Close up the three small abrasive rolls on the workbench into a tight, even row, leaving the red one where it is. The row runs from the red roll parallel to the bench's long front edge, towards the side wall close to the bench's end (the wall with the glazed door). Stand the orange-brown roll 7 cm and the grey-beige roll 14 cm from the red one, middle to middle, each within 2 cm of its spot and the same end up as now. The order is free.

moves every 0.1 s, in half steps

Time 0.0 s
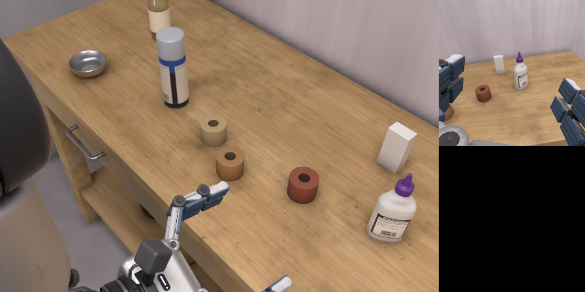C546 R512619326581511558552532421120e469530282

hold
R499502504500498503500
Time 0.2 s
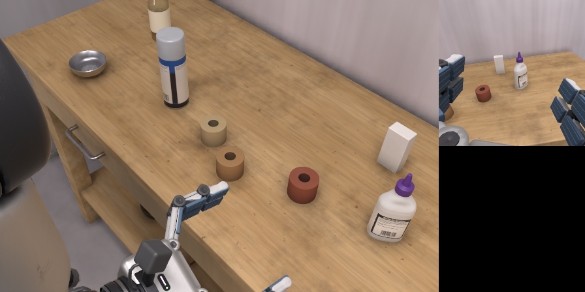C546 R512619326581511558552532421120e469530282

R498504510501498507500
R497508520501496516500
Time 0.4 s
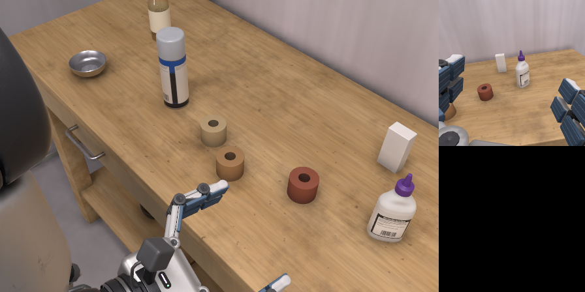C546 R511619327580514559552534422120e469530282

R497512528501492524496
R497516537501490533500
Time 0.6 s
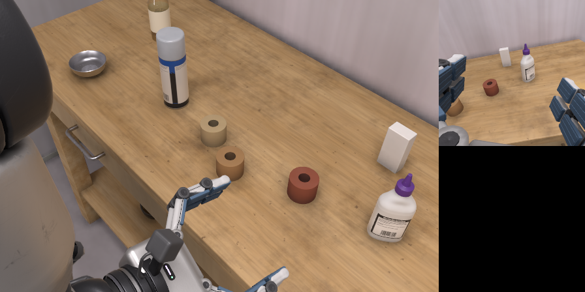C546 R511621330576521561551539423116e469527285

R495518544499490537497
R492518547496492540500
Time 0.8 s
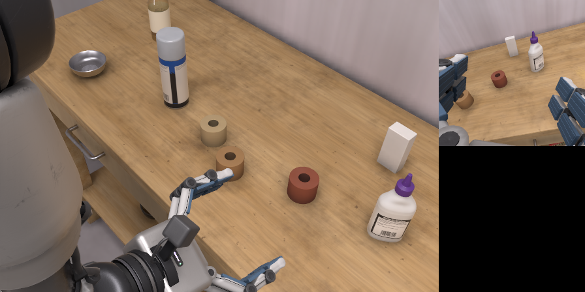C546 R510623335571531564548546425115e469522290

R492520549494492539500
R492520549492492538500
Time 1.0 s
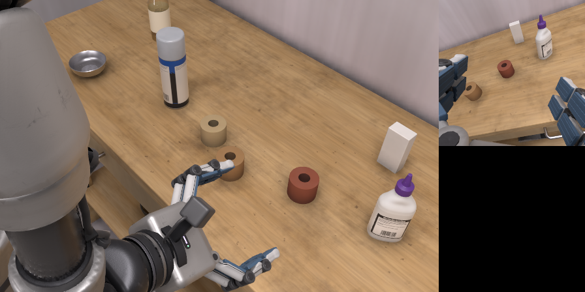C546 R509625340564542565543550425115e469517297

R492522549491492537496
R493522551489494538500
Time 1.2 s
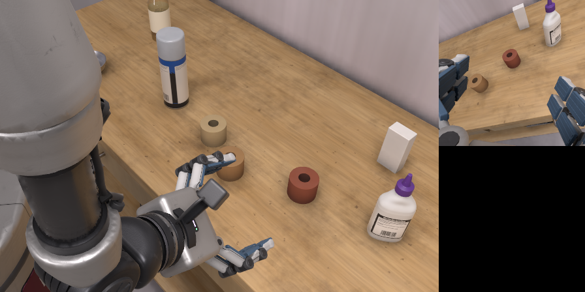C546 R509627345556552565538553424110e469513303

R493522554487496538496
R492522555482500536500
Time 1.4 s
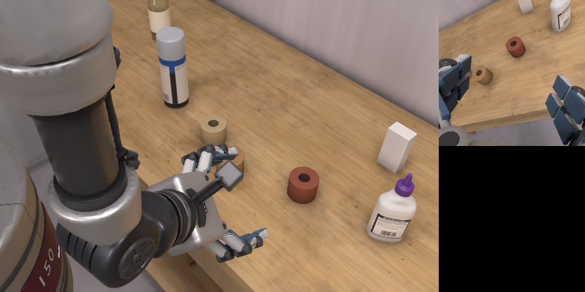C546 R508629351548562562532554422108e468509311

R491522556481502535497
R490524559480504534500
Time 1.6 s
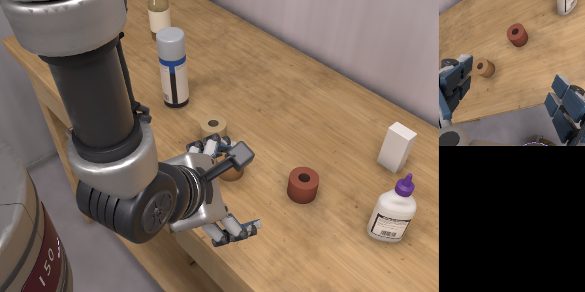C546 R507632356541571557524552418105e467506320

R492524561478506532500
R492526561475508529500
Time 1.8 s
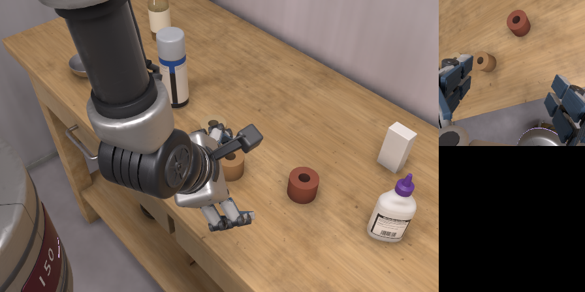C546 R506634363534580550517547414105e466504328

R492524564473512526495
R492526564473514524500
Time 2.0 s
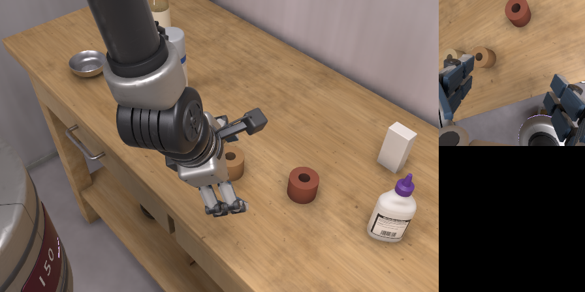C546 R505637369528587541509540409100e464503337

R490526565471518519495
R492528564470520515500
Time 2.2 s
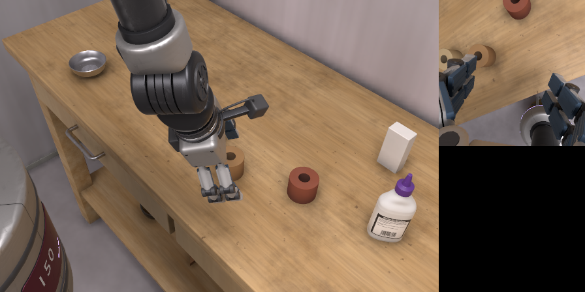C546 R504640375524592530501530405098e463503346

R492526564470522509500
R491522556474522505500
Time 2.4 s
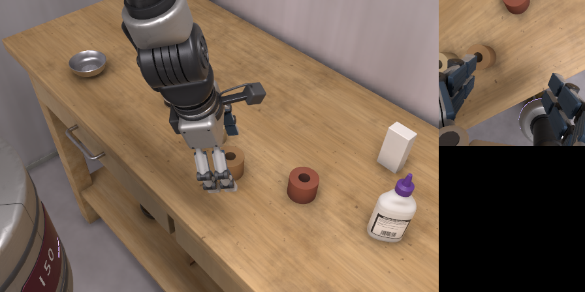C546 R503643382524596518492520402098e461504355

R494516545480520500500
R497512534484516498500
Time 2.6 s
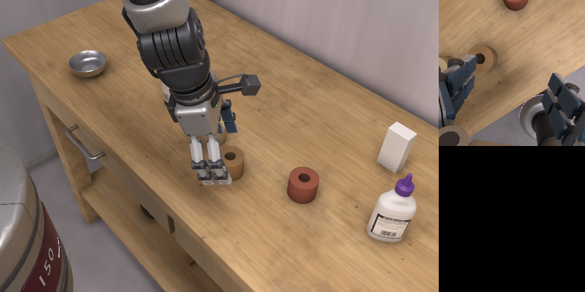C546 R503644386525596510486513402098e460506362

R499512531487514496496
R498514538485518493500
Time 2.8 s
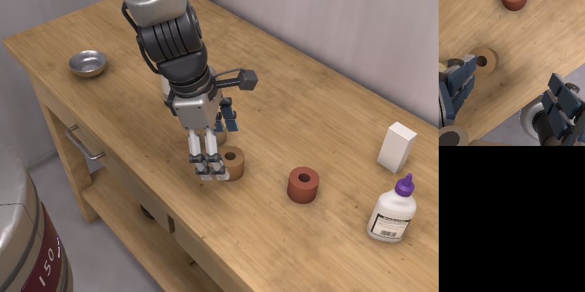C546 R502646389526596504481509402097e459508367

R496518551479524490494
R495520558479528487500
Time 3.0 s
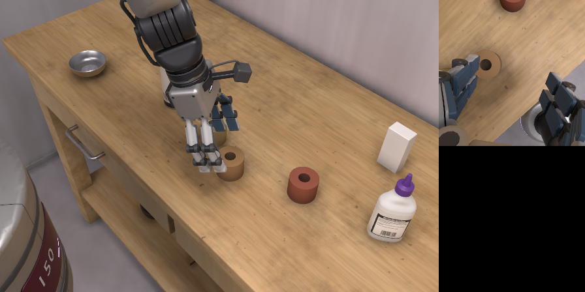C546 R502647395530595494472502404092e457511373

R493522556481528483500
R495520552485528479500
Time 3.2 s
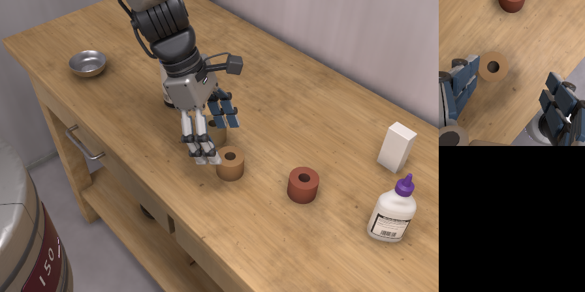C546 R501650400535592484462498407092e455515381

R495518549486528477497
R495516544490524479500
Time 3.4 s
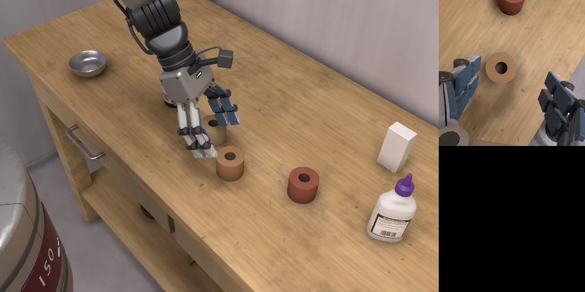C546 R501651405540589476453497412089e453520389

R497514537492520480500
R498510527496516484500
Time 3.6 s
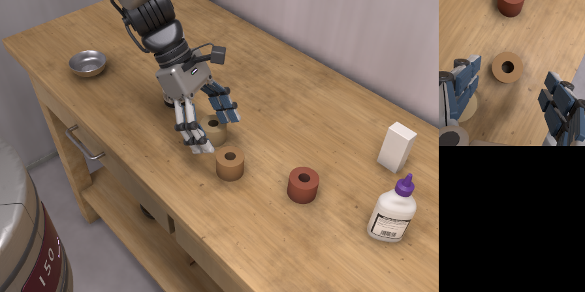C546 R500653408544585471447499415089e451525394

R498506518497510489500
R500502508500506494500
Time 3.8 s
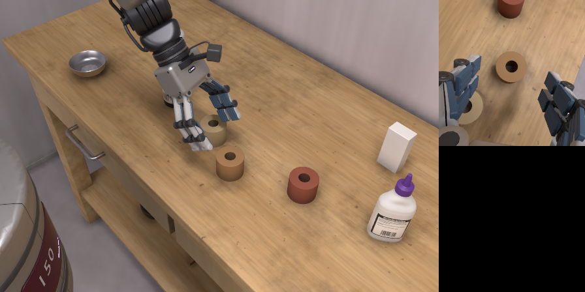C546 R500653410546583469444500417089e449527396

R500502503
R500500500500500500500
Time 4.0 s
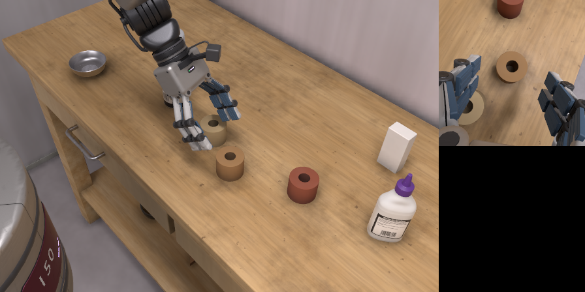C546 R500653410546583469444500417089e449528397

hold
hold
R506512497
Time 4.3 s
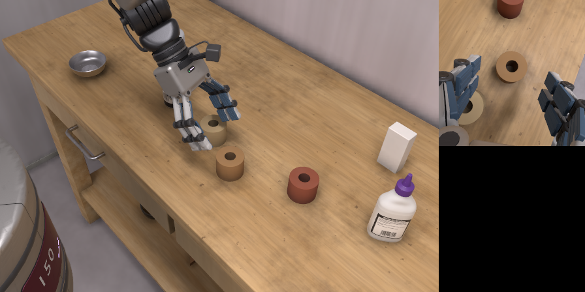C546 R500653410546583469444500417089e449528397

R510524493
R519542488
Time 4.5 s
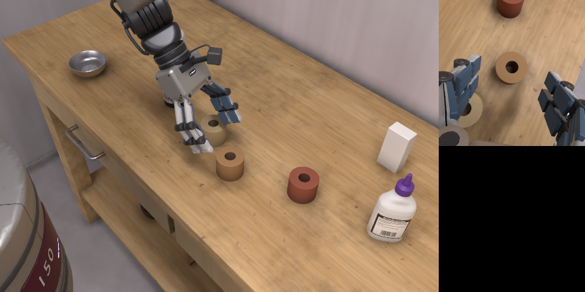C546 R501656409546583469444500417089e450530397

R523552486
R523554483
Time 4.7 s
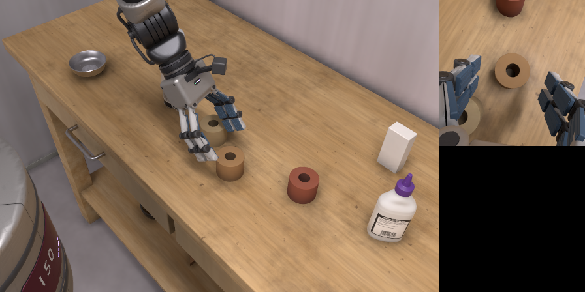C546 R503661408546583469444500417089e453534398

R519548485500500500495
R513536490
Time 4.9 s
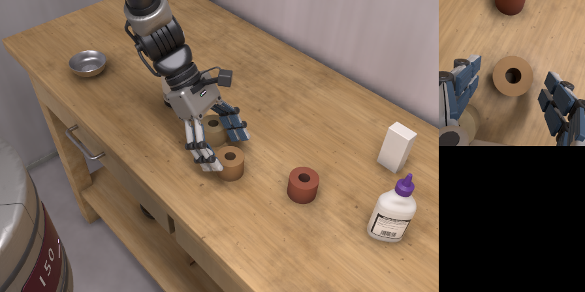C546 R506666407546583469444500417088e455538398

R507524493500500500463
R506512497
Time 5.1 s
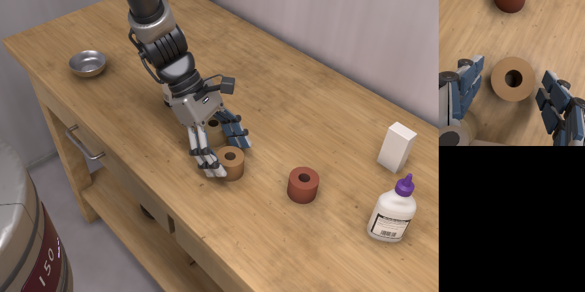C546 R506668406546583469444500417080e457540398

R503506497
hold
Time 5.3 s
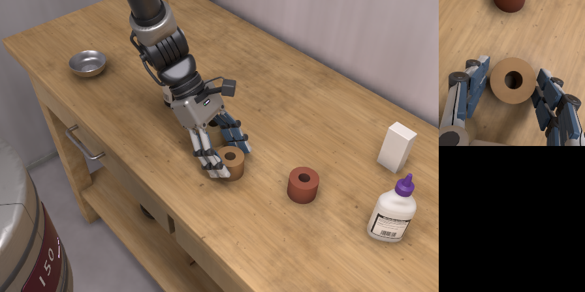C546 R507669406546583469444500417064e457541398

hold
hold
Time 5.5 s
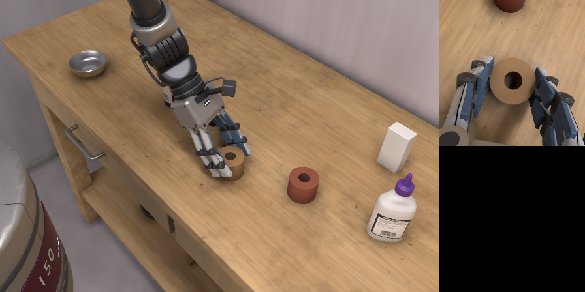C546 R507669406546583469444500417057e457541398

R500488500
R504474501500498500493
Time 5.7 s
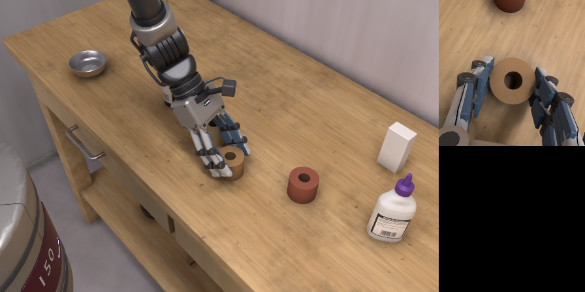C546 R507669406546583469444500417057e457541398

R520458500500494500504
R538456499500490500500
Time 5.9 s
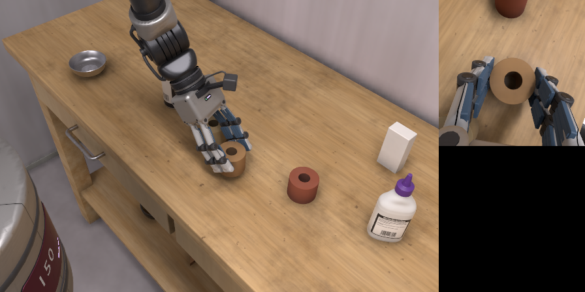C546 R507666406546583469445500417057e457537397

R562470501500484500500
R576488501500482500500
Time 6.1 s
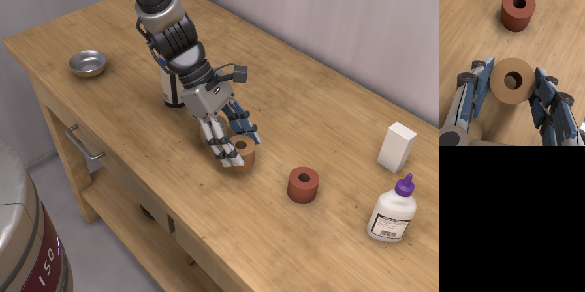C546 R514661406548583472450500414057e459535394

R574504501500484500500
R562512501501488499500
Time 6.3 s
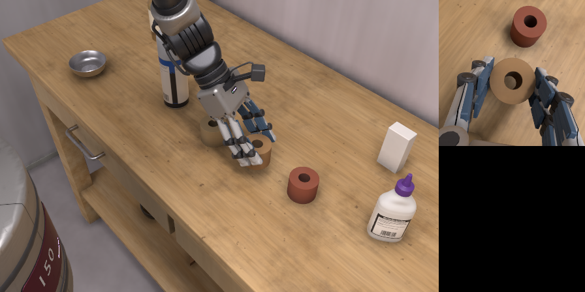C546 R522661406549583475455499411057e462537392

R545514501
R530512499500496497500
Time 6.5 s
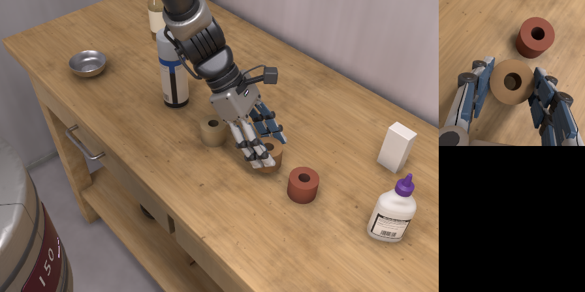C546 R527663406550583476457500410055e465539391

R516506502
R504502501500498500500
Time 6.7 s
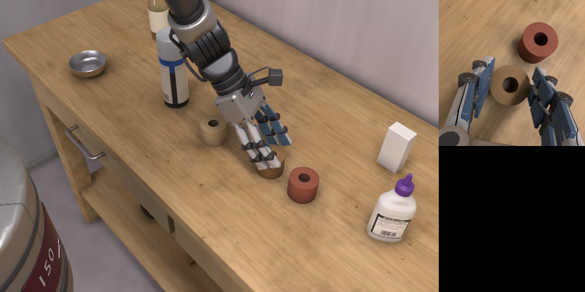C546 R529664406551583477458500409055e466540391

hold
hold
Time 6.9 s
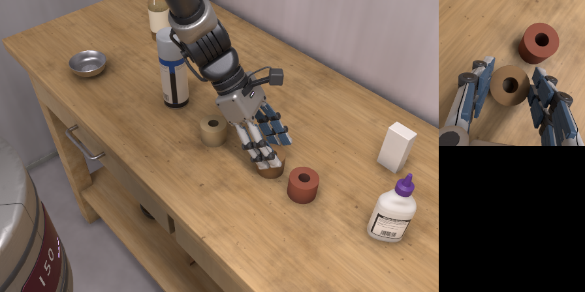C546 R529664406551583477458500409055e466540390

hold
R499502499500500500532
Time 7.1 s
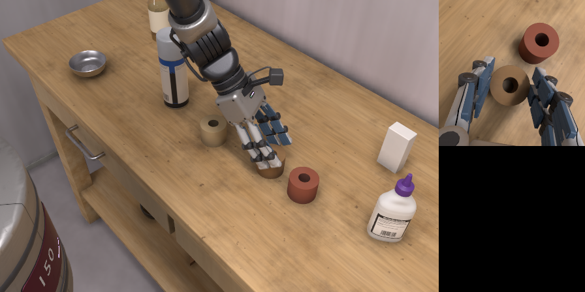C546 R529664406551583477458500409055e466540390

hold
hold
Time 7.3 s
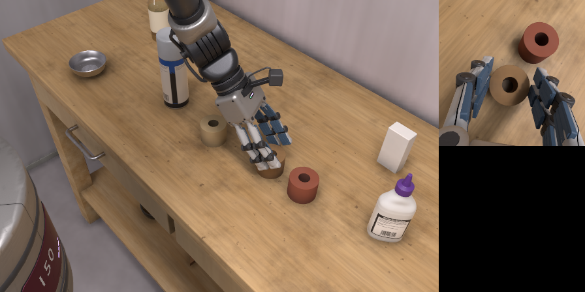C546 R529664406551583477459500409062e466540390

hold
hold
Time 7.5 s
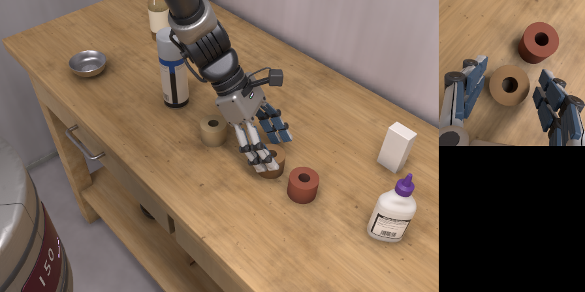C546 R529664406551583477458500409078e466540390

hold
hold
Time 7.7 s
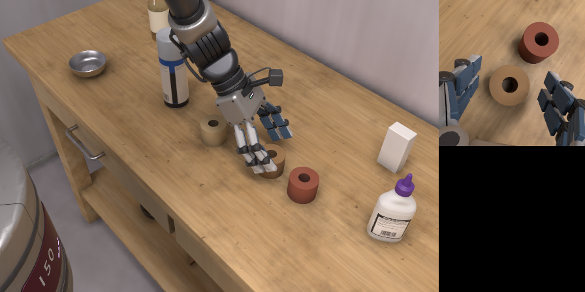C546 R529664406551583477458500409087e466540390

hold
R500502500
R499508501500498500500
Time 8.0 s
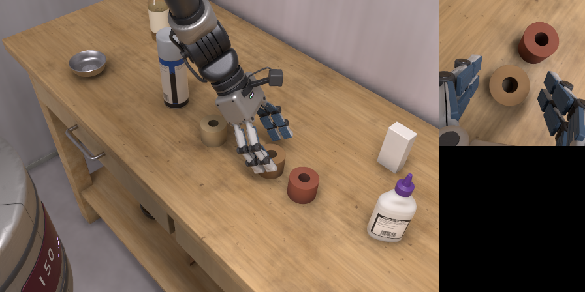C546 R529664406551583477458500409087e466540390

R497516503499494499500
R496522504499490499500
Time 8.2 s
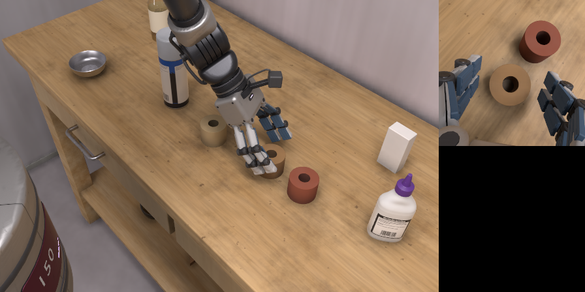C546 R528665406551583478460500408087e466541391

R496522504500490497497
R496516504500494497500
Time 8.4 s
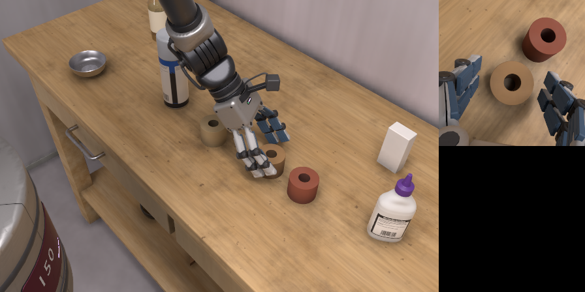C546 R528668407553583479463500407087e466543391

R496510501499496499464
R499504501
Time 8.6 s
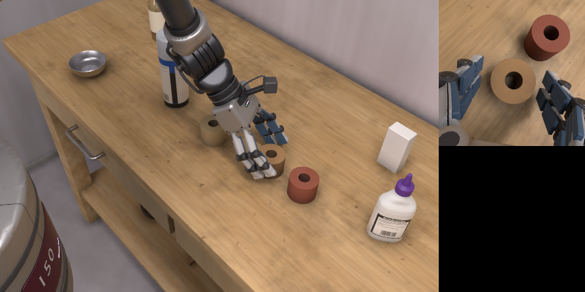C546 R527669407553582480465500406081e466544392

R500502500
hold
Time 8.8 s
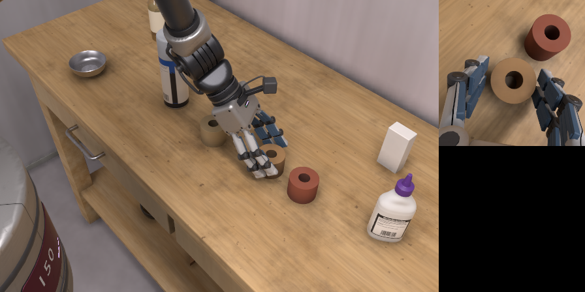C546 R527669407553582480465500406066e466544392

hold
hold
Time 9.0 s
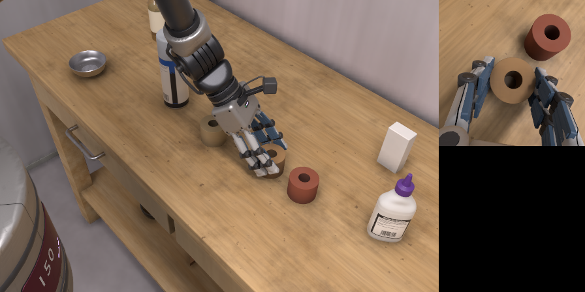C546 R527669407553582480465500406056e466544392

R501490499
R501480499500502500495
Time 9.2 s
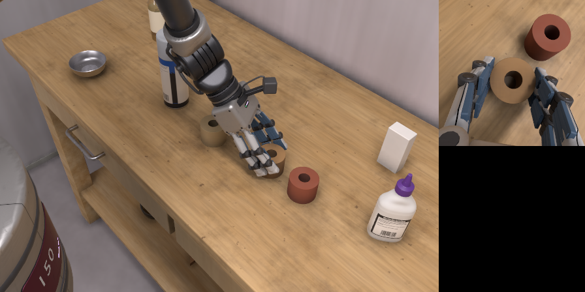C546 R527669407553582480465500406056e466544392

R504472499501506499500
R503472497500510500500
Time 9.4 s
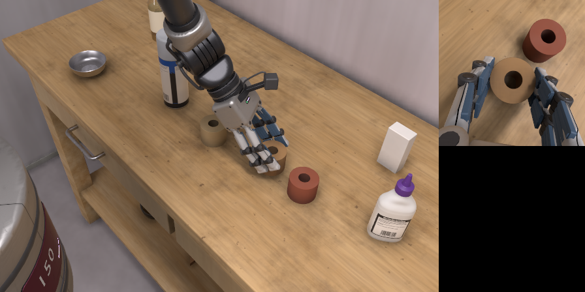C546 R528666407553582479463500407056e466542391

R504482499500510500500
R503492500500510500500
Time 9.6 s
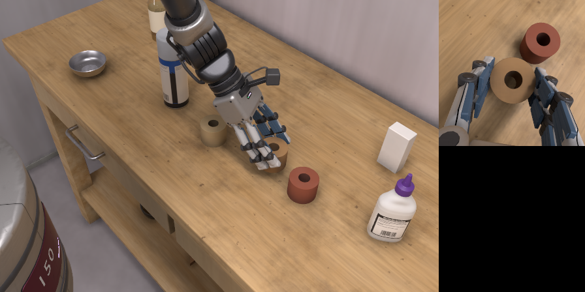C546 R528664407552582477460500408056e465540391

R501500499
hold
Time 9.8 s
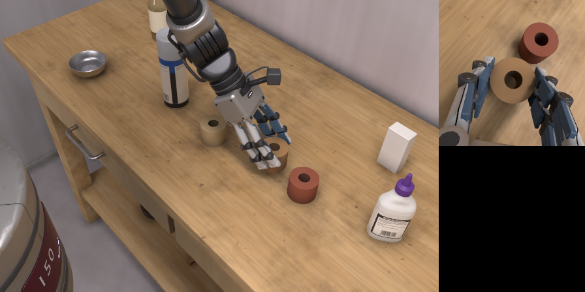C546 R528664406552582476458500409056e465541391

hold
R503504494
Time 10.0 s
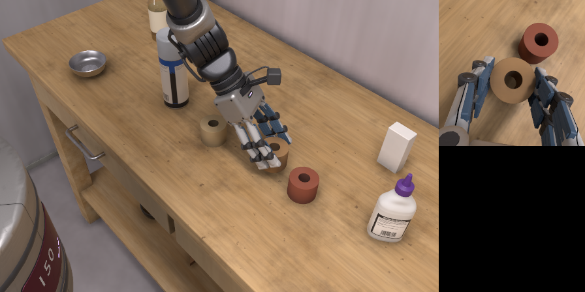C546 R529664406552582476458500409056e465541391

R506512492
R510520487
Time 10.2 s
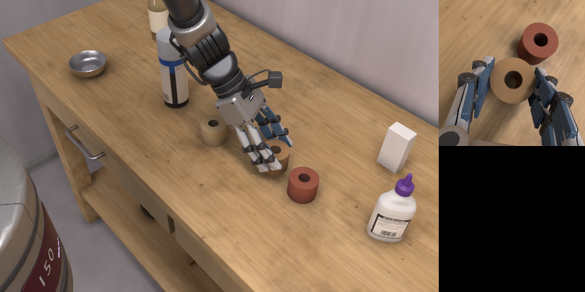C546 R529665405552582476458500409056e466542391

R509522489
R506520492
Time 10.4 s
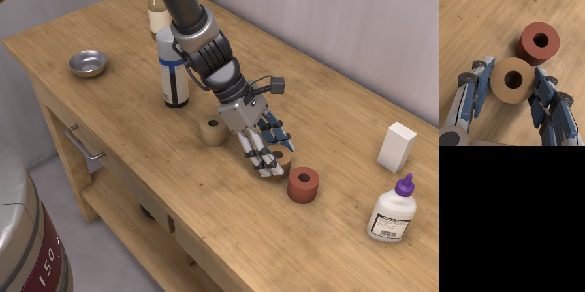C546 R530668404552582476458500409056e467544391

R503516497
hold
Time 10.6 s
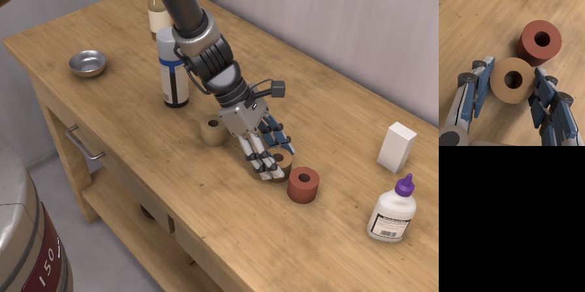C546 R531669404552582476458500409056e468545391

R500504500500500500520
hold
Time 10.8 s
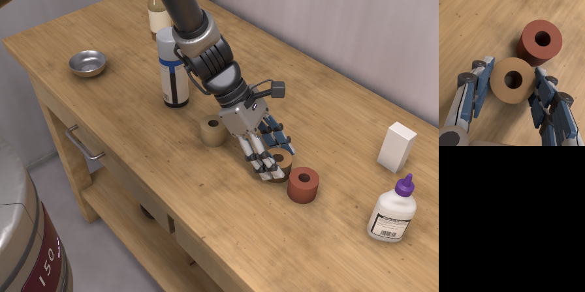C546 R530669404552582476458500409058e468545391

hold
hold
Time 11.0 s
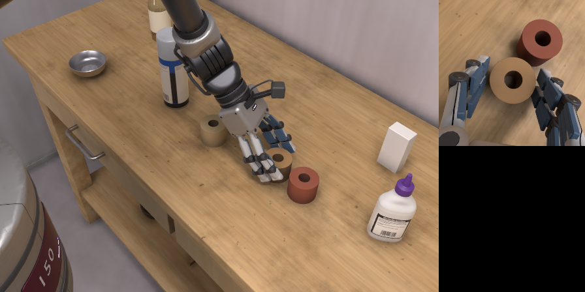C546 R531669404552582476458500409072e468545391

hold
hold
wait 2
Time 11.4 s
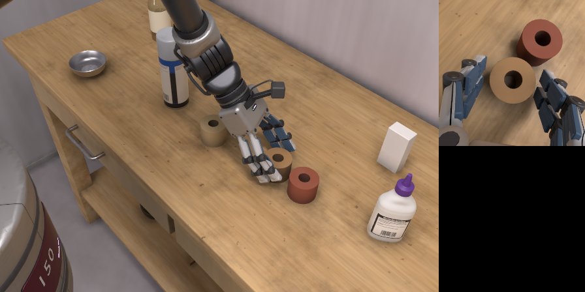C546 R530669404552582476458500409076e468545391

R494488503
R489474505
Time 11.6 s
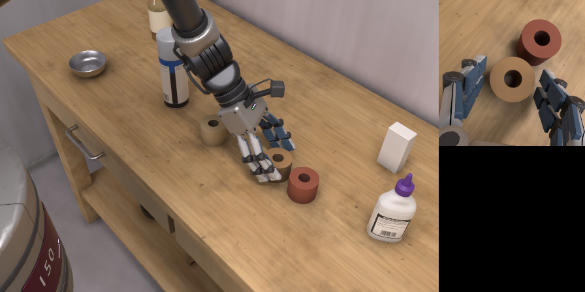C546 R530668404552582476458500409076e468545391

R481454510
R473442512
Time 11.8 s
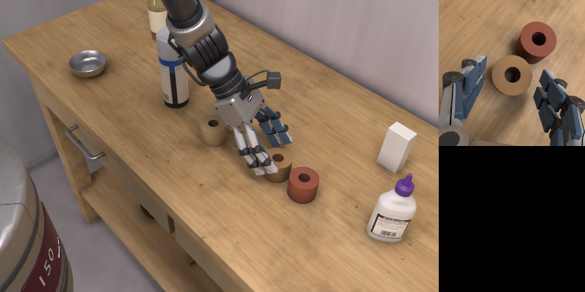C546 R528663405552582476458500409076e466541391

R461434521500494500500
R451438527500488500503
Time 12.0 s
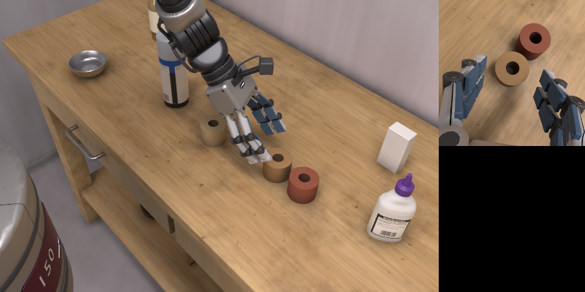C546 R524656407553582478460500408076e462535391

R444454534500478500500
R438476540499470501505
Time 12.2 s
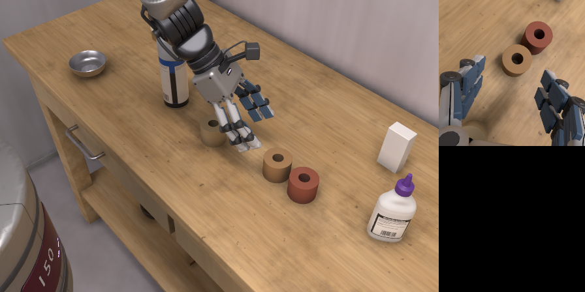C546 R518652411554582482468501405080e458529391

R436492540499464501500
R437498541500464503500
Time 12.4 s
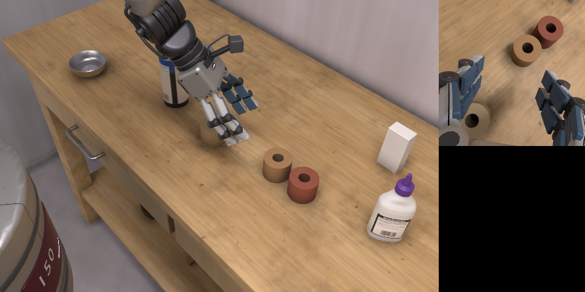C546 R511651415556582489481500402082e454526392

R437504541501464501500
R438506543501464501504
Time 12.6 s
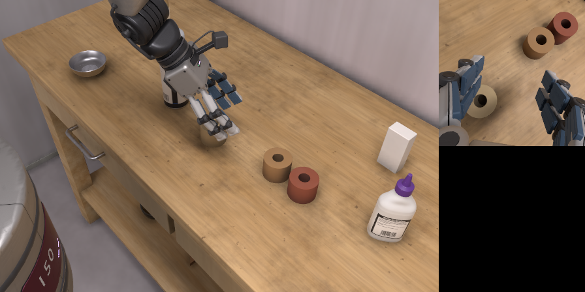C546 R505652419557582496493500400082e450524393

R440508539499464501500
R447508534499468501500
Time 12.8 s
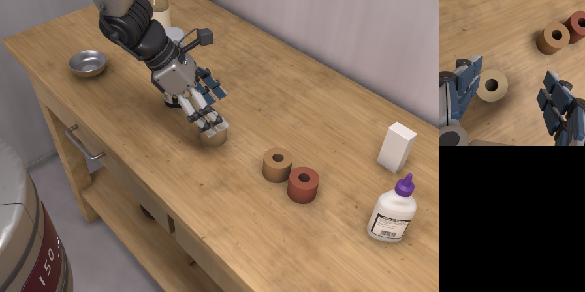C546 R500652422557582502503500400086e447523395

R456508529500474500500
R464508523501480501500
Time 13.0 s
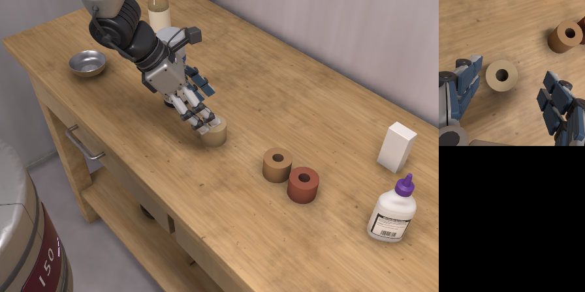C546 R494653426556582508514500401086e445523396

R474506517501484501500
R483504511500490500500
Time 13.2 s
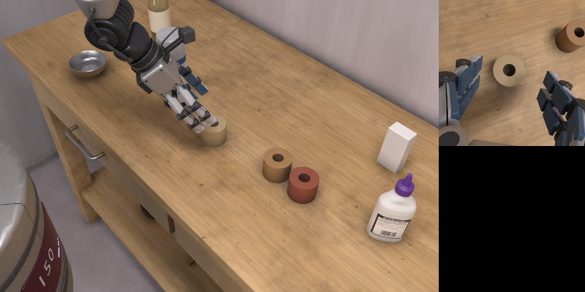C546 R492654428555583511519500402086e444523397

R491502506500494500500
hold
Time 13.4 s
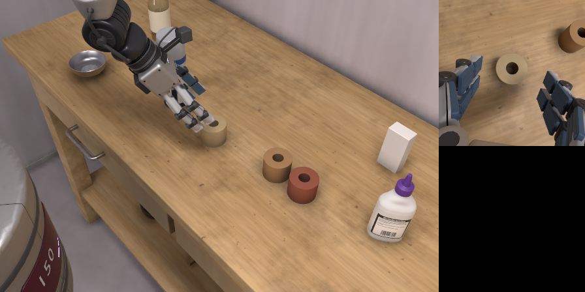C546 R491654428555583512521500402086e443523397

hold
hold
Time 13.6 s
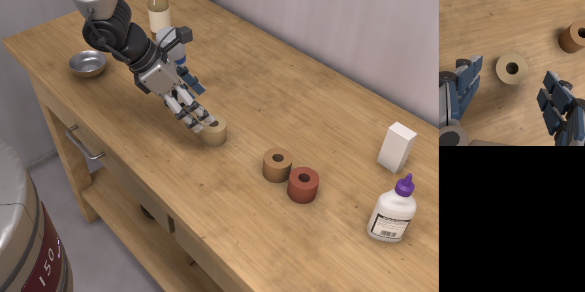C546 R491654428555583512521500402086e443523397

hold
R506510500
R513522502
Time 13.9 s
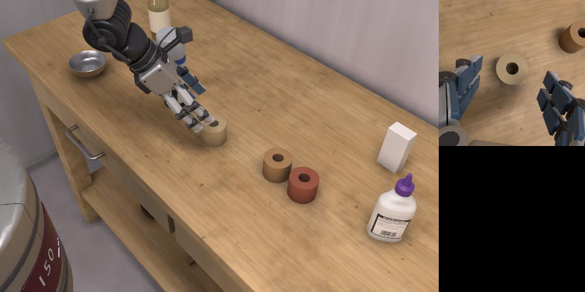C546 R491655428555583512521500402086e443524397

R520540503
R523550506
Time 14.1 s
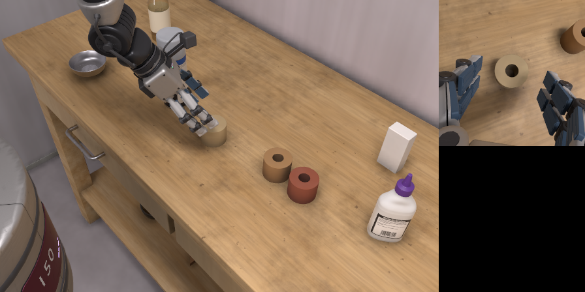C546 R493658428555583512521500402086e445527399

R523552503
R520544503500500500497
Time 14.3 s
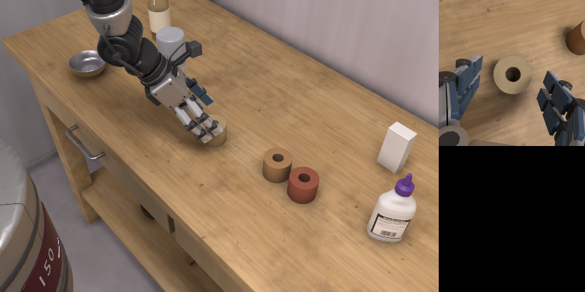C546 R496664429555583512521500402086e448532400

R516532502
R510522502500500500465
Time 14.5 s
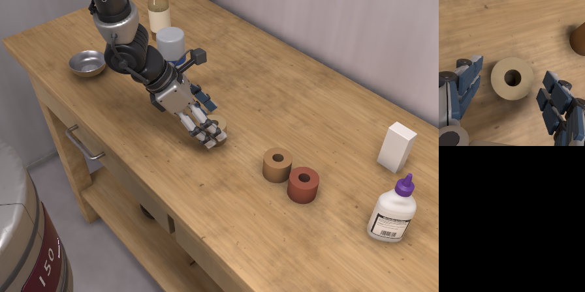C546 R497667429555583511521500402084e450536401

R506512503
hold
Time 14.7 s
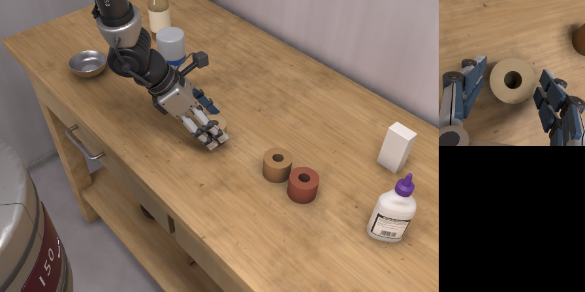C546 R498669429555583511521500402072e450537401

R501502501
hold
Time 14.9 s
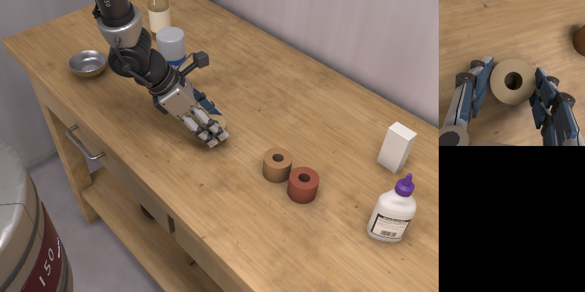C546 R498669429555583512521500402057e450537401

hold
R500486500
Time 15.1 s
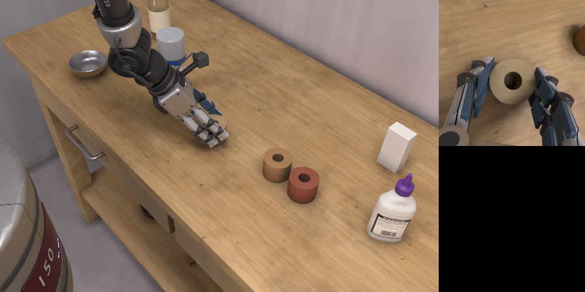C546 R498669429555583512521500402057e450537401

R501472499500502500493
R510458496500512500504
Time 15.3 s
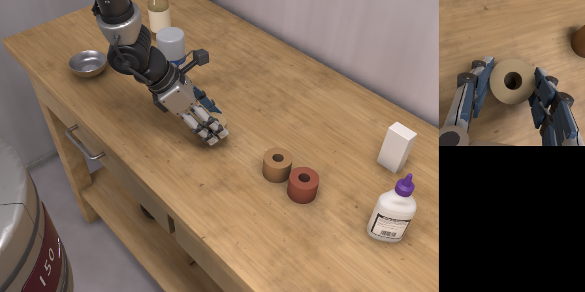C546 R498667429555583511520500402057e450535401

R517458489500524500500
R526470486500532500500
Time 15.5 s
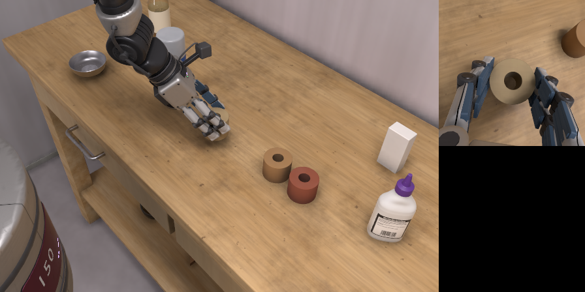C546 R500662428556583507513500401057e449532399

R529486484500538500500
R531496484500540500500
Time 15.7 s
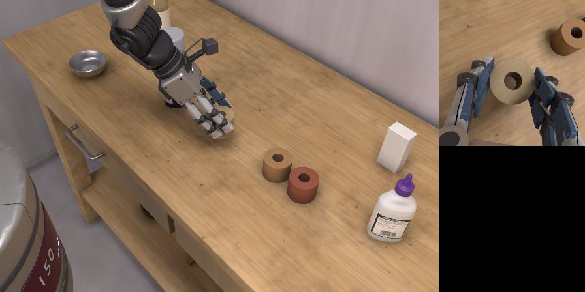C546 R503660427556583500500500400057e450532399

R533498482500540500500
R534502481500540500500
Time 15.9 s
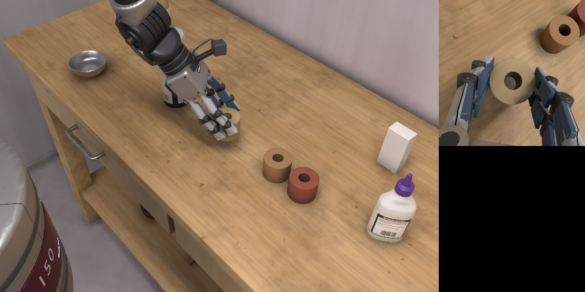C546 R506660425555583492486500401057e451534399

R537504481501538499500
R539508479500534497500
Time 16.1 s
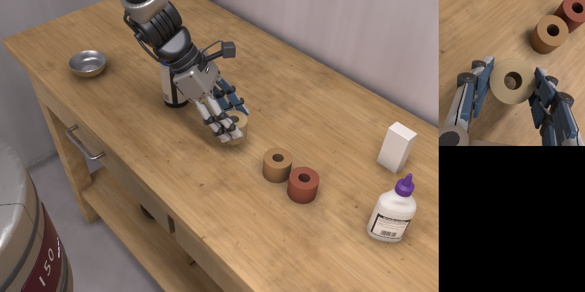C546 R509661423554583486475500403057e453536399

R536510479499526499500
R530512482500516500500
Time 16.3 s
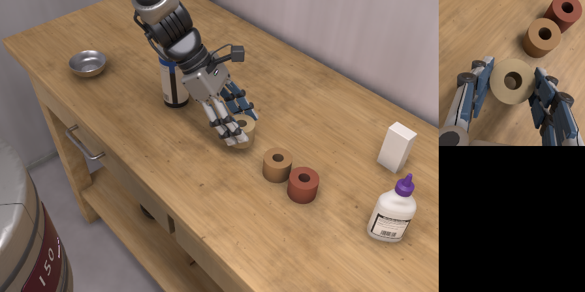C546 R514662421552583479463500407057e455539399

R523510489500510500500
R513506493
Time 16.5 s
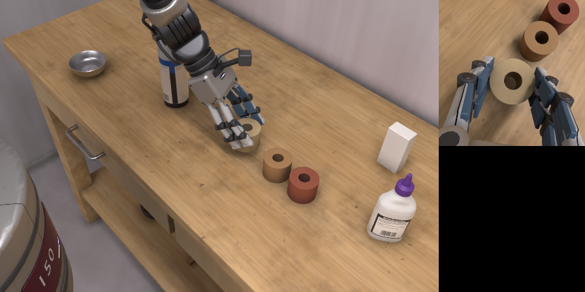C546 R516663420551583477459500409057e457541399

hold
hold
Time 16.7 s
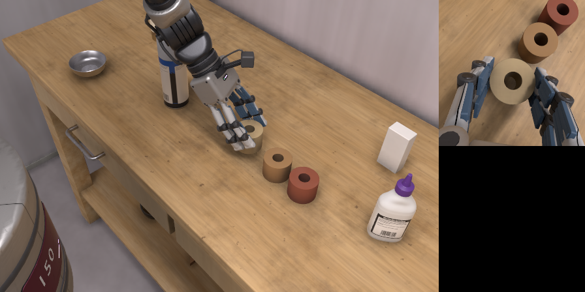C546 R517663419551583476459500409057e457542398

hold
R503506497
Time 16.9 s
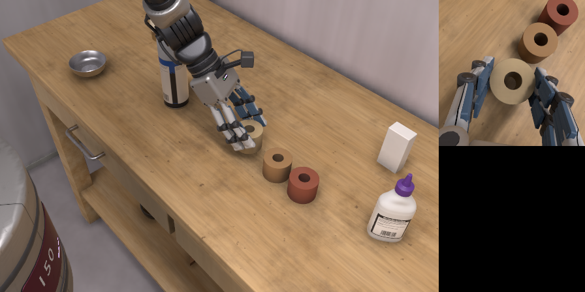C546 R517663419551583477459500409057e457541399

R507512493
R510520487
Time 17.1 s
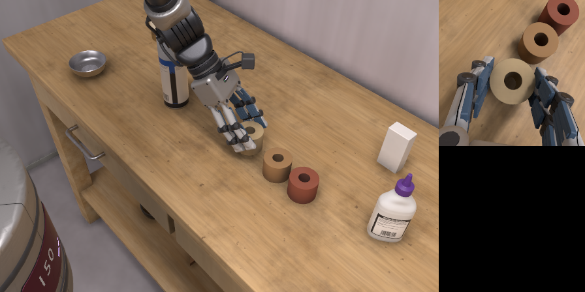C546 R518665419551583477459500409057e458542398

R510522487
R506522492
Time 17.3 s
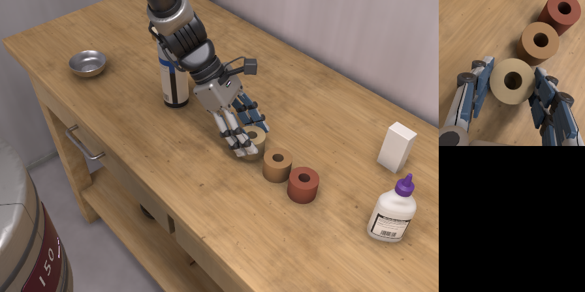C546 R519667417551583476459500409057e459544398

R503514497
R500508500
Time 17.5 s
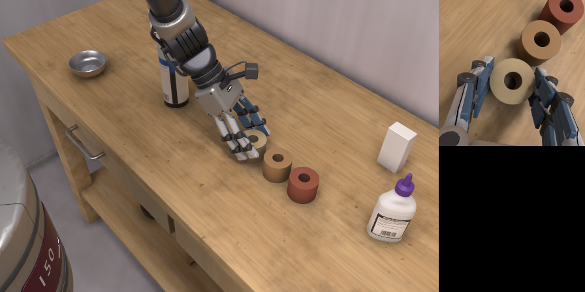C546 R519669417551583477459500409057e460546398

R500502500500500500518
hold
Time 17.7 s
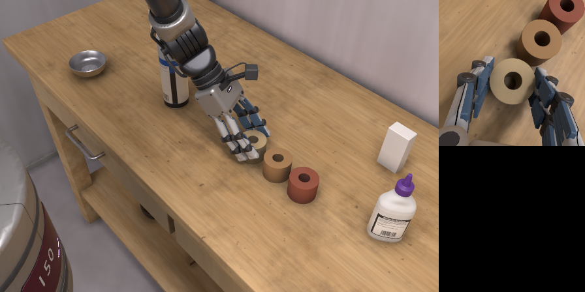C546 R519669417551583477459500409057e460546398

hold
hold
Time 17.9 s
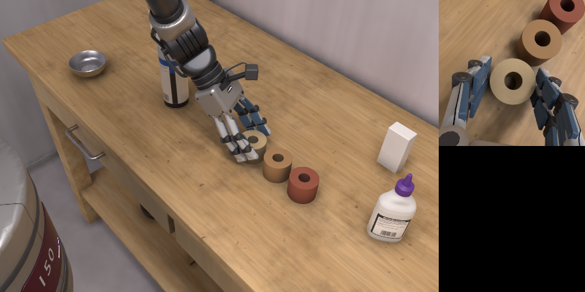C546 R519669417551583477459500409068e460546398

hold
hold
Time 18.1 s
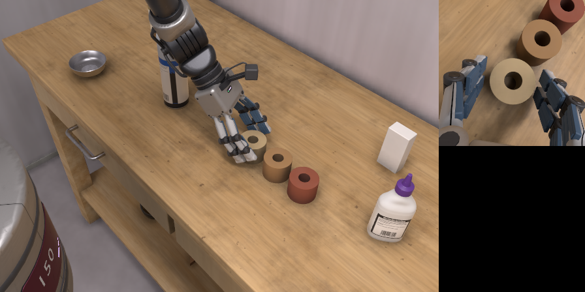C546 R519669417551583477459500409075e460546398

hold
hold
R494488503
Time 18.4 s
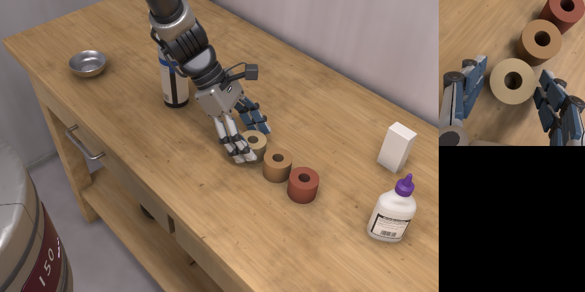C546 R519669417551583477459500409075e460546398

R489472505500500500504
R479450510
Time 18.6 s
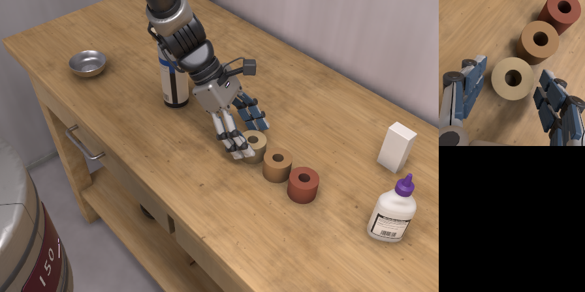C546 R517665418551583477459500409077e459544398

R469434511500500500515
R462426509
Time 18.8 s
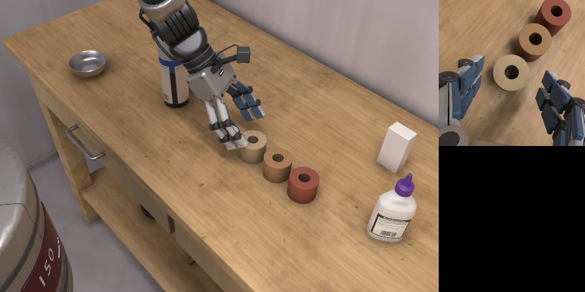C546 R514658419551583477459500409085e456538398

R459424506500500500521
R460430499
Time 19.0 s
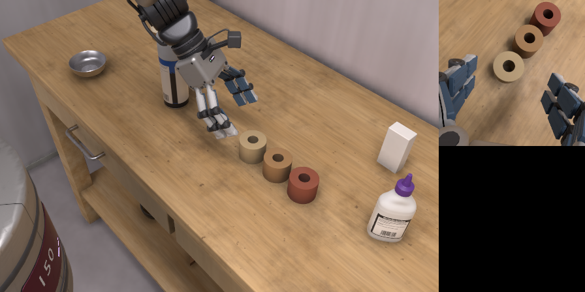C546 R510651419552583477459500409101e452531397

R463438497500502500518
R466446494
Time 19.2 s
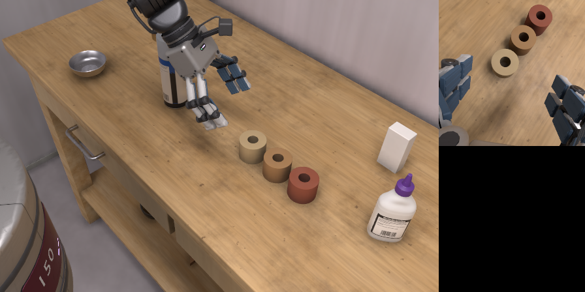C546 R506645419552583477459501409109e449525395

R468450495499500501514
R473460495
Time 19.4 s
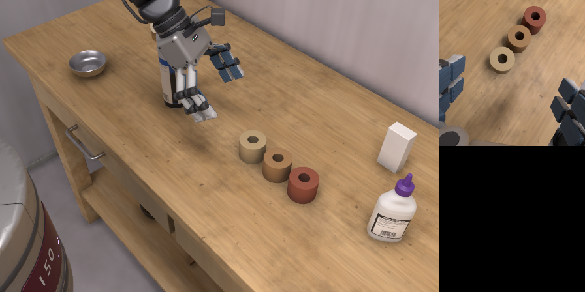C546 R503640418551583477459500409120e446520393

R483472497
R492488500
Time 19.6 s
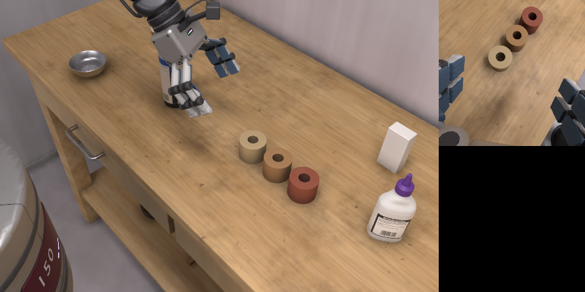C546 R501637418551583477459500409120e444517392

R497496500
hold
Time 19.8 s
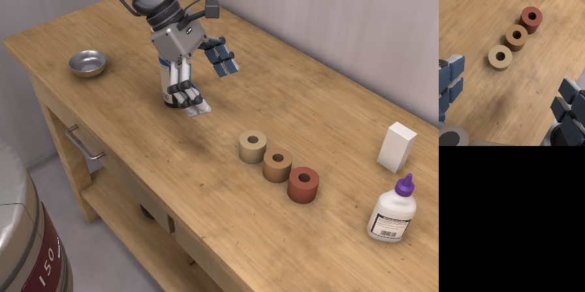C546 R501637418551583477459500409120e444517392

hold
hold
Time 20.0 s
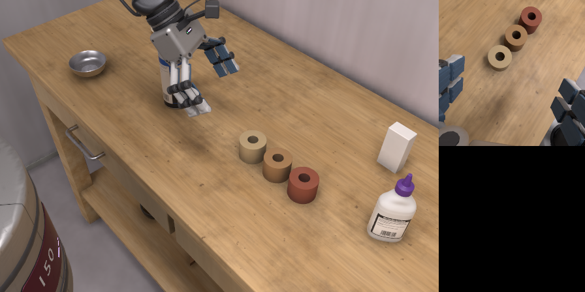C546 R501637418551583477459500409120e444517392

hold
hold
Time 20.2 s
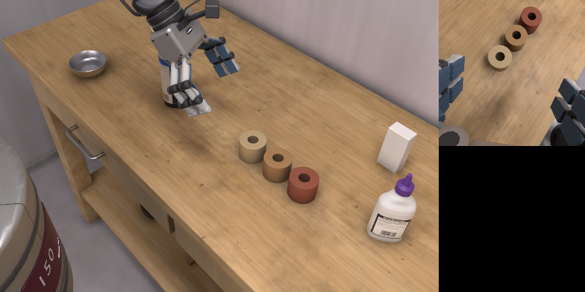C546 R501637418551583477459500409120e444517392

hold
hold
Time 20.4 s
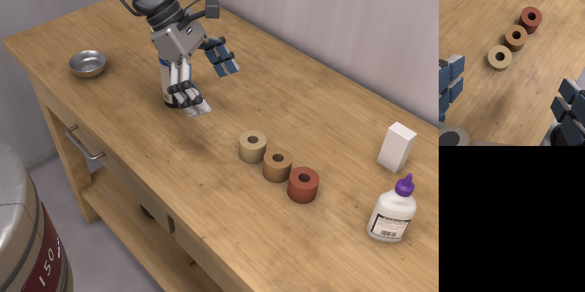C546 R501637418551583477459500409120e444517392

done
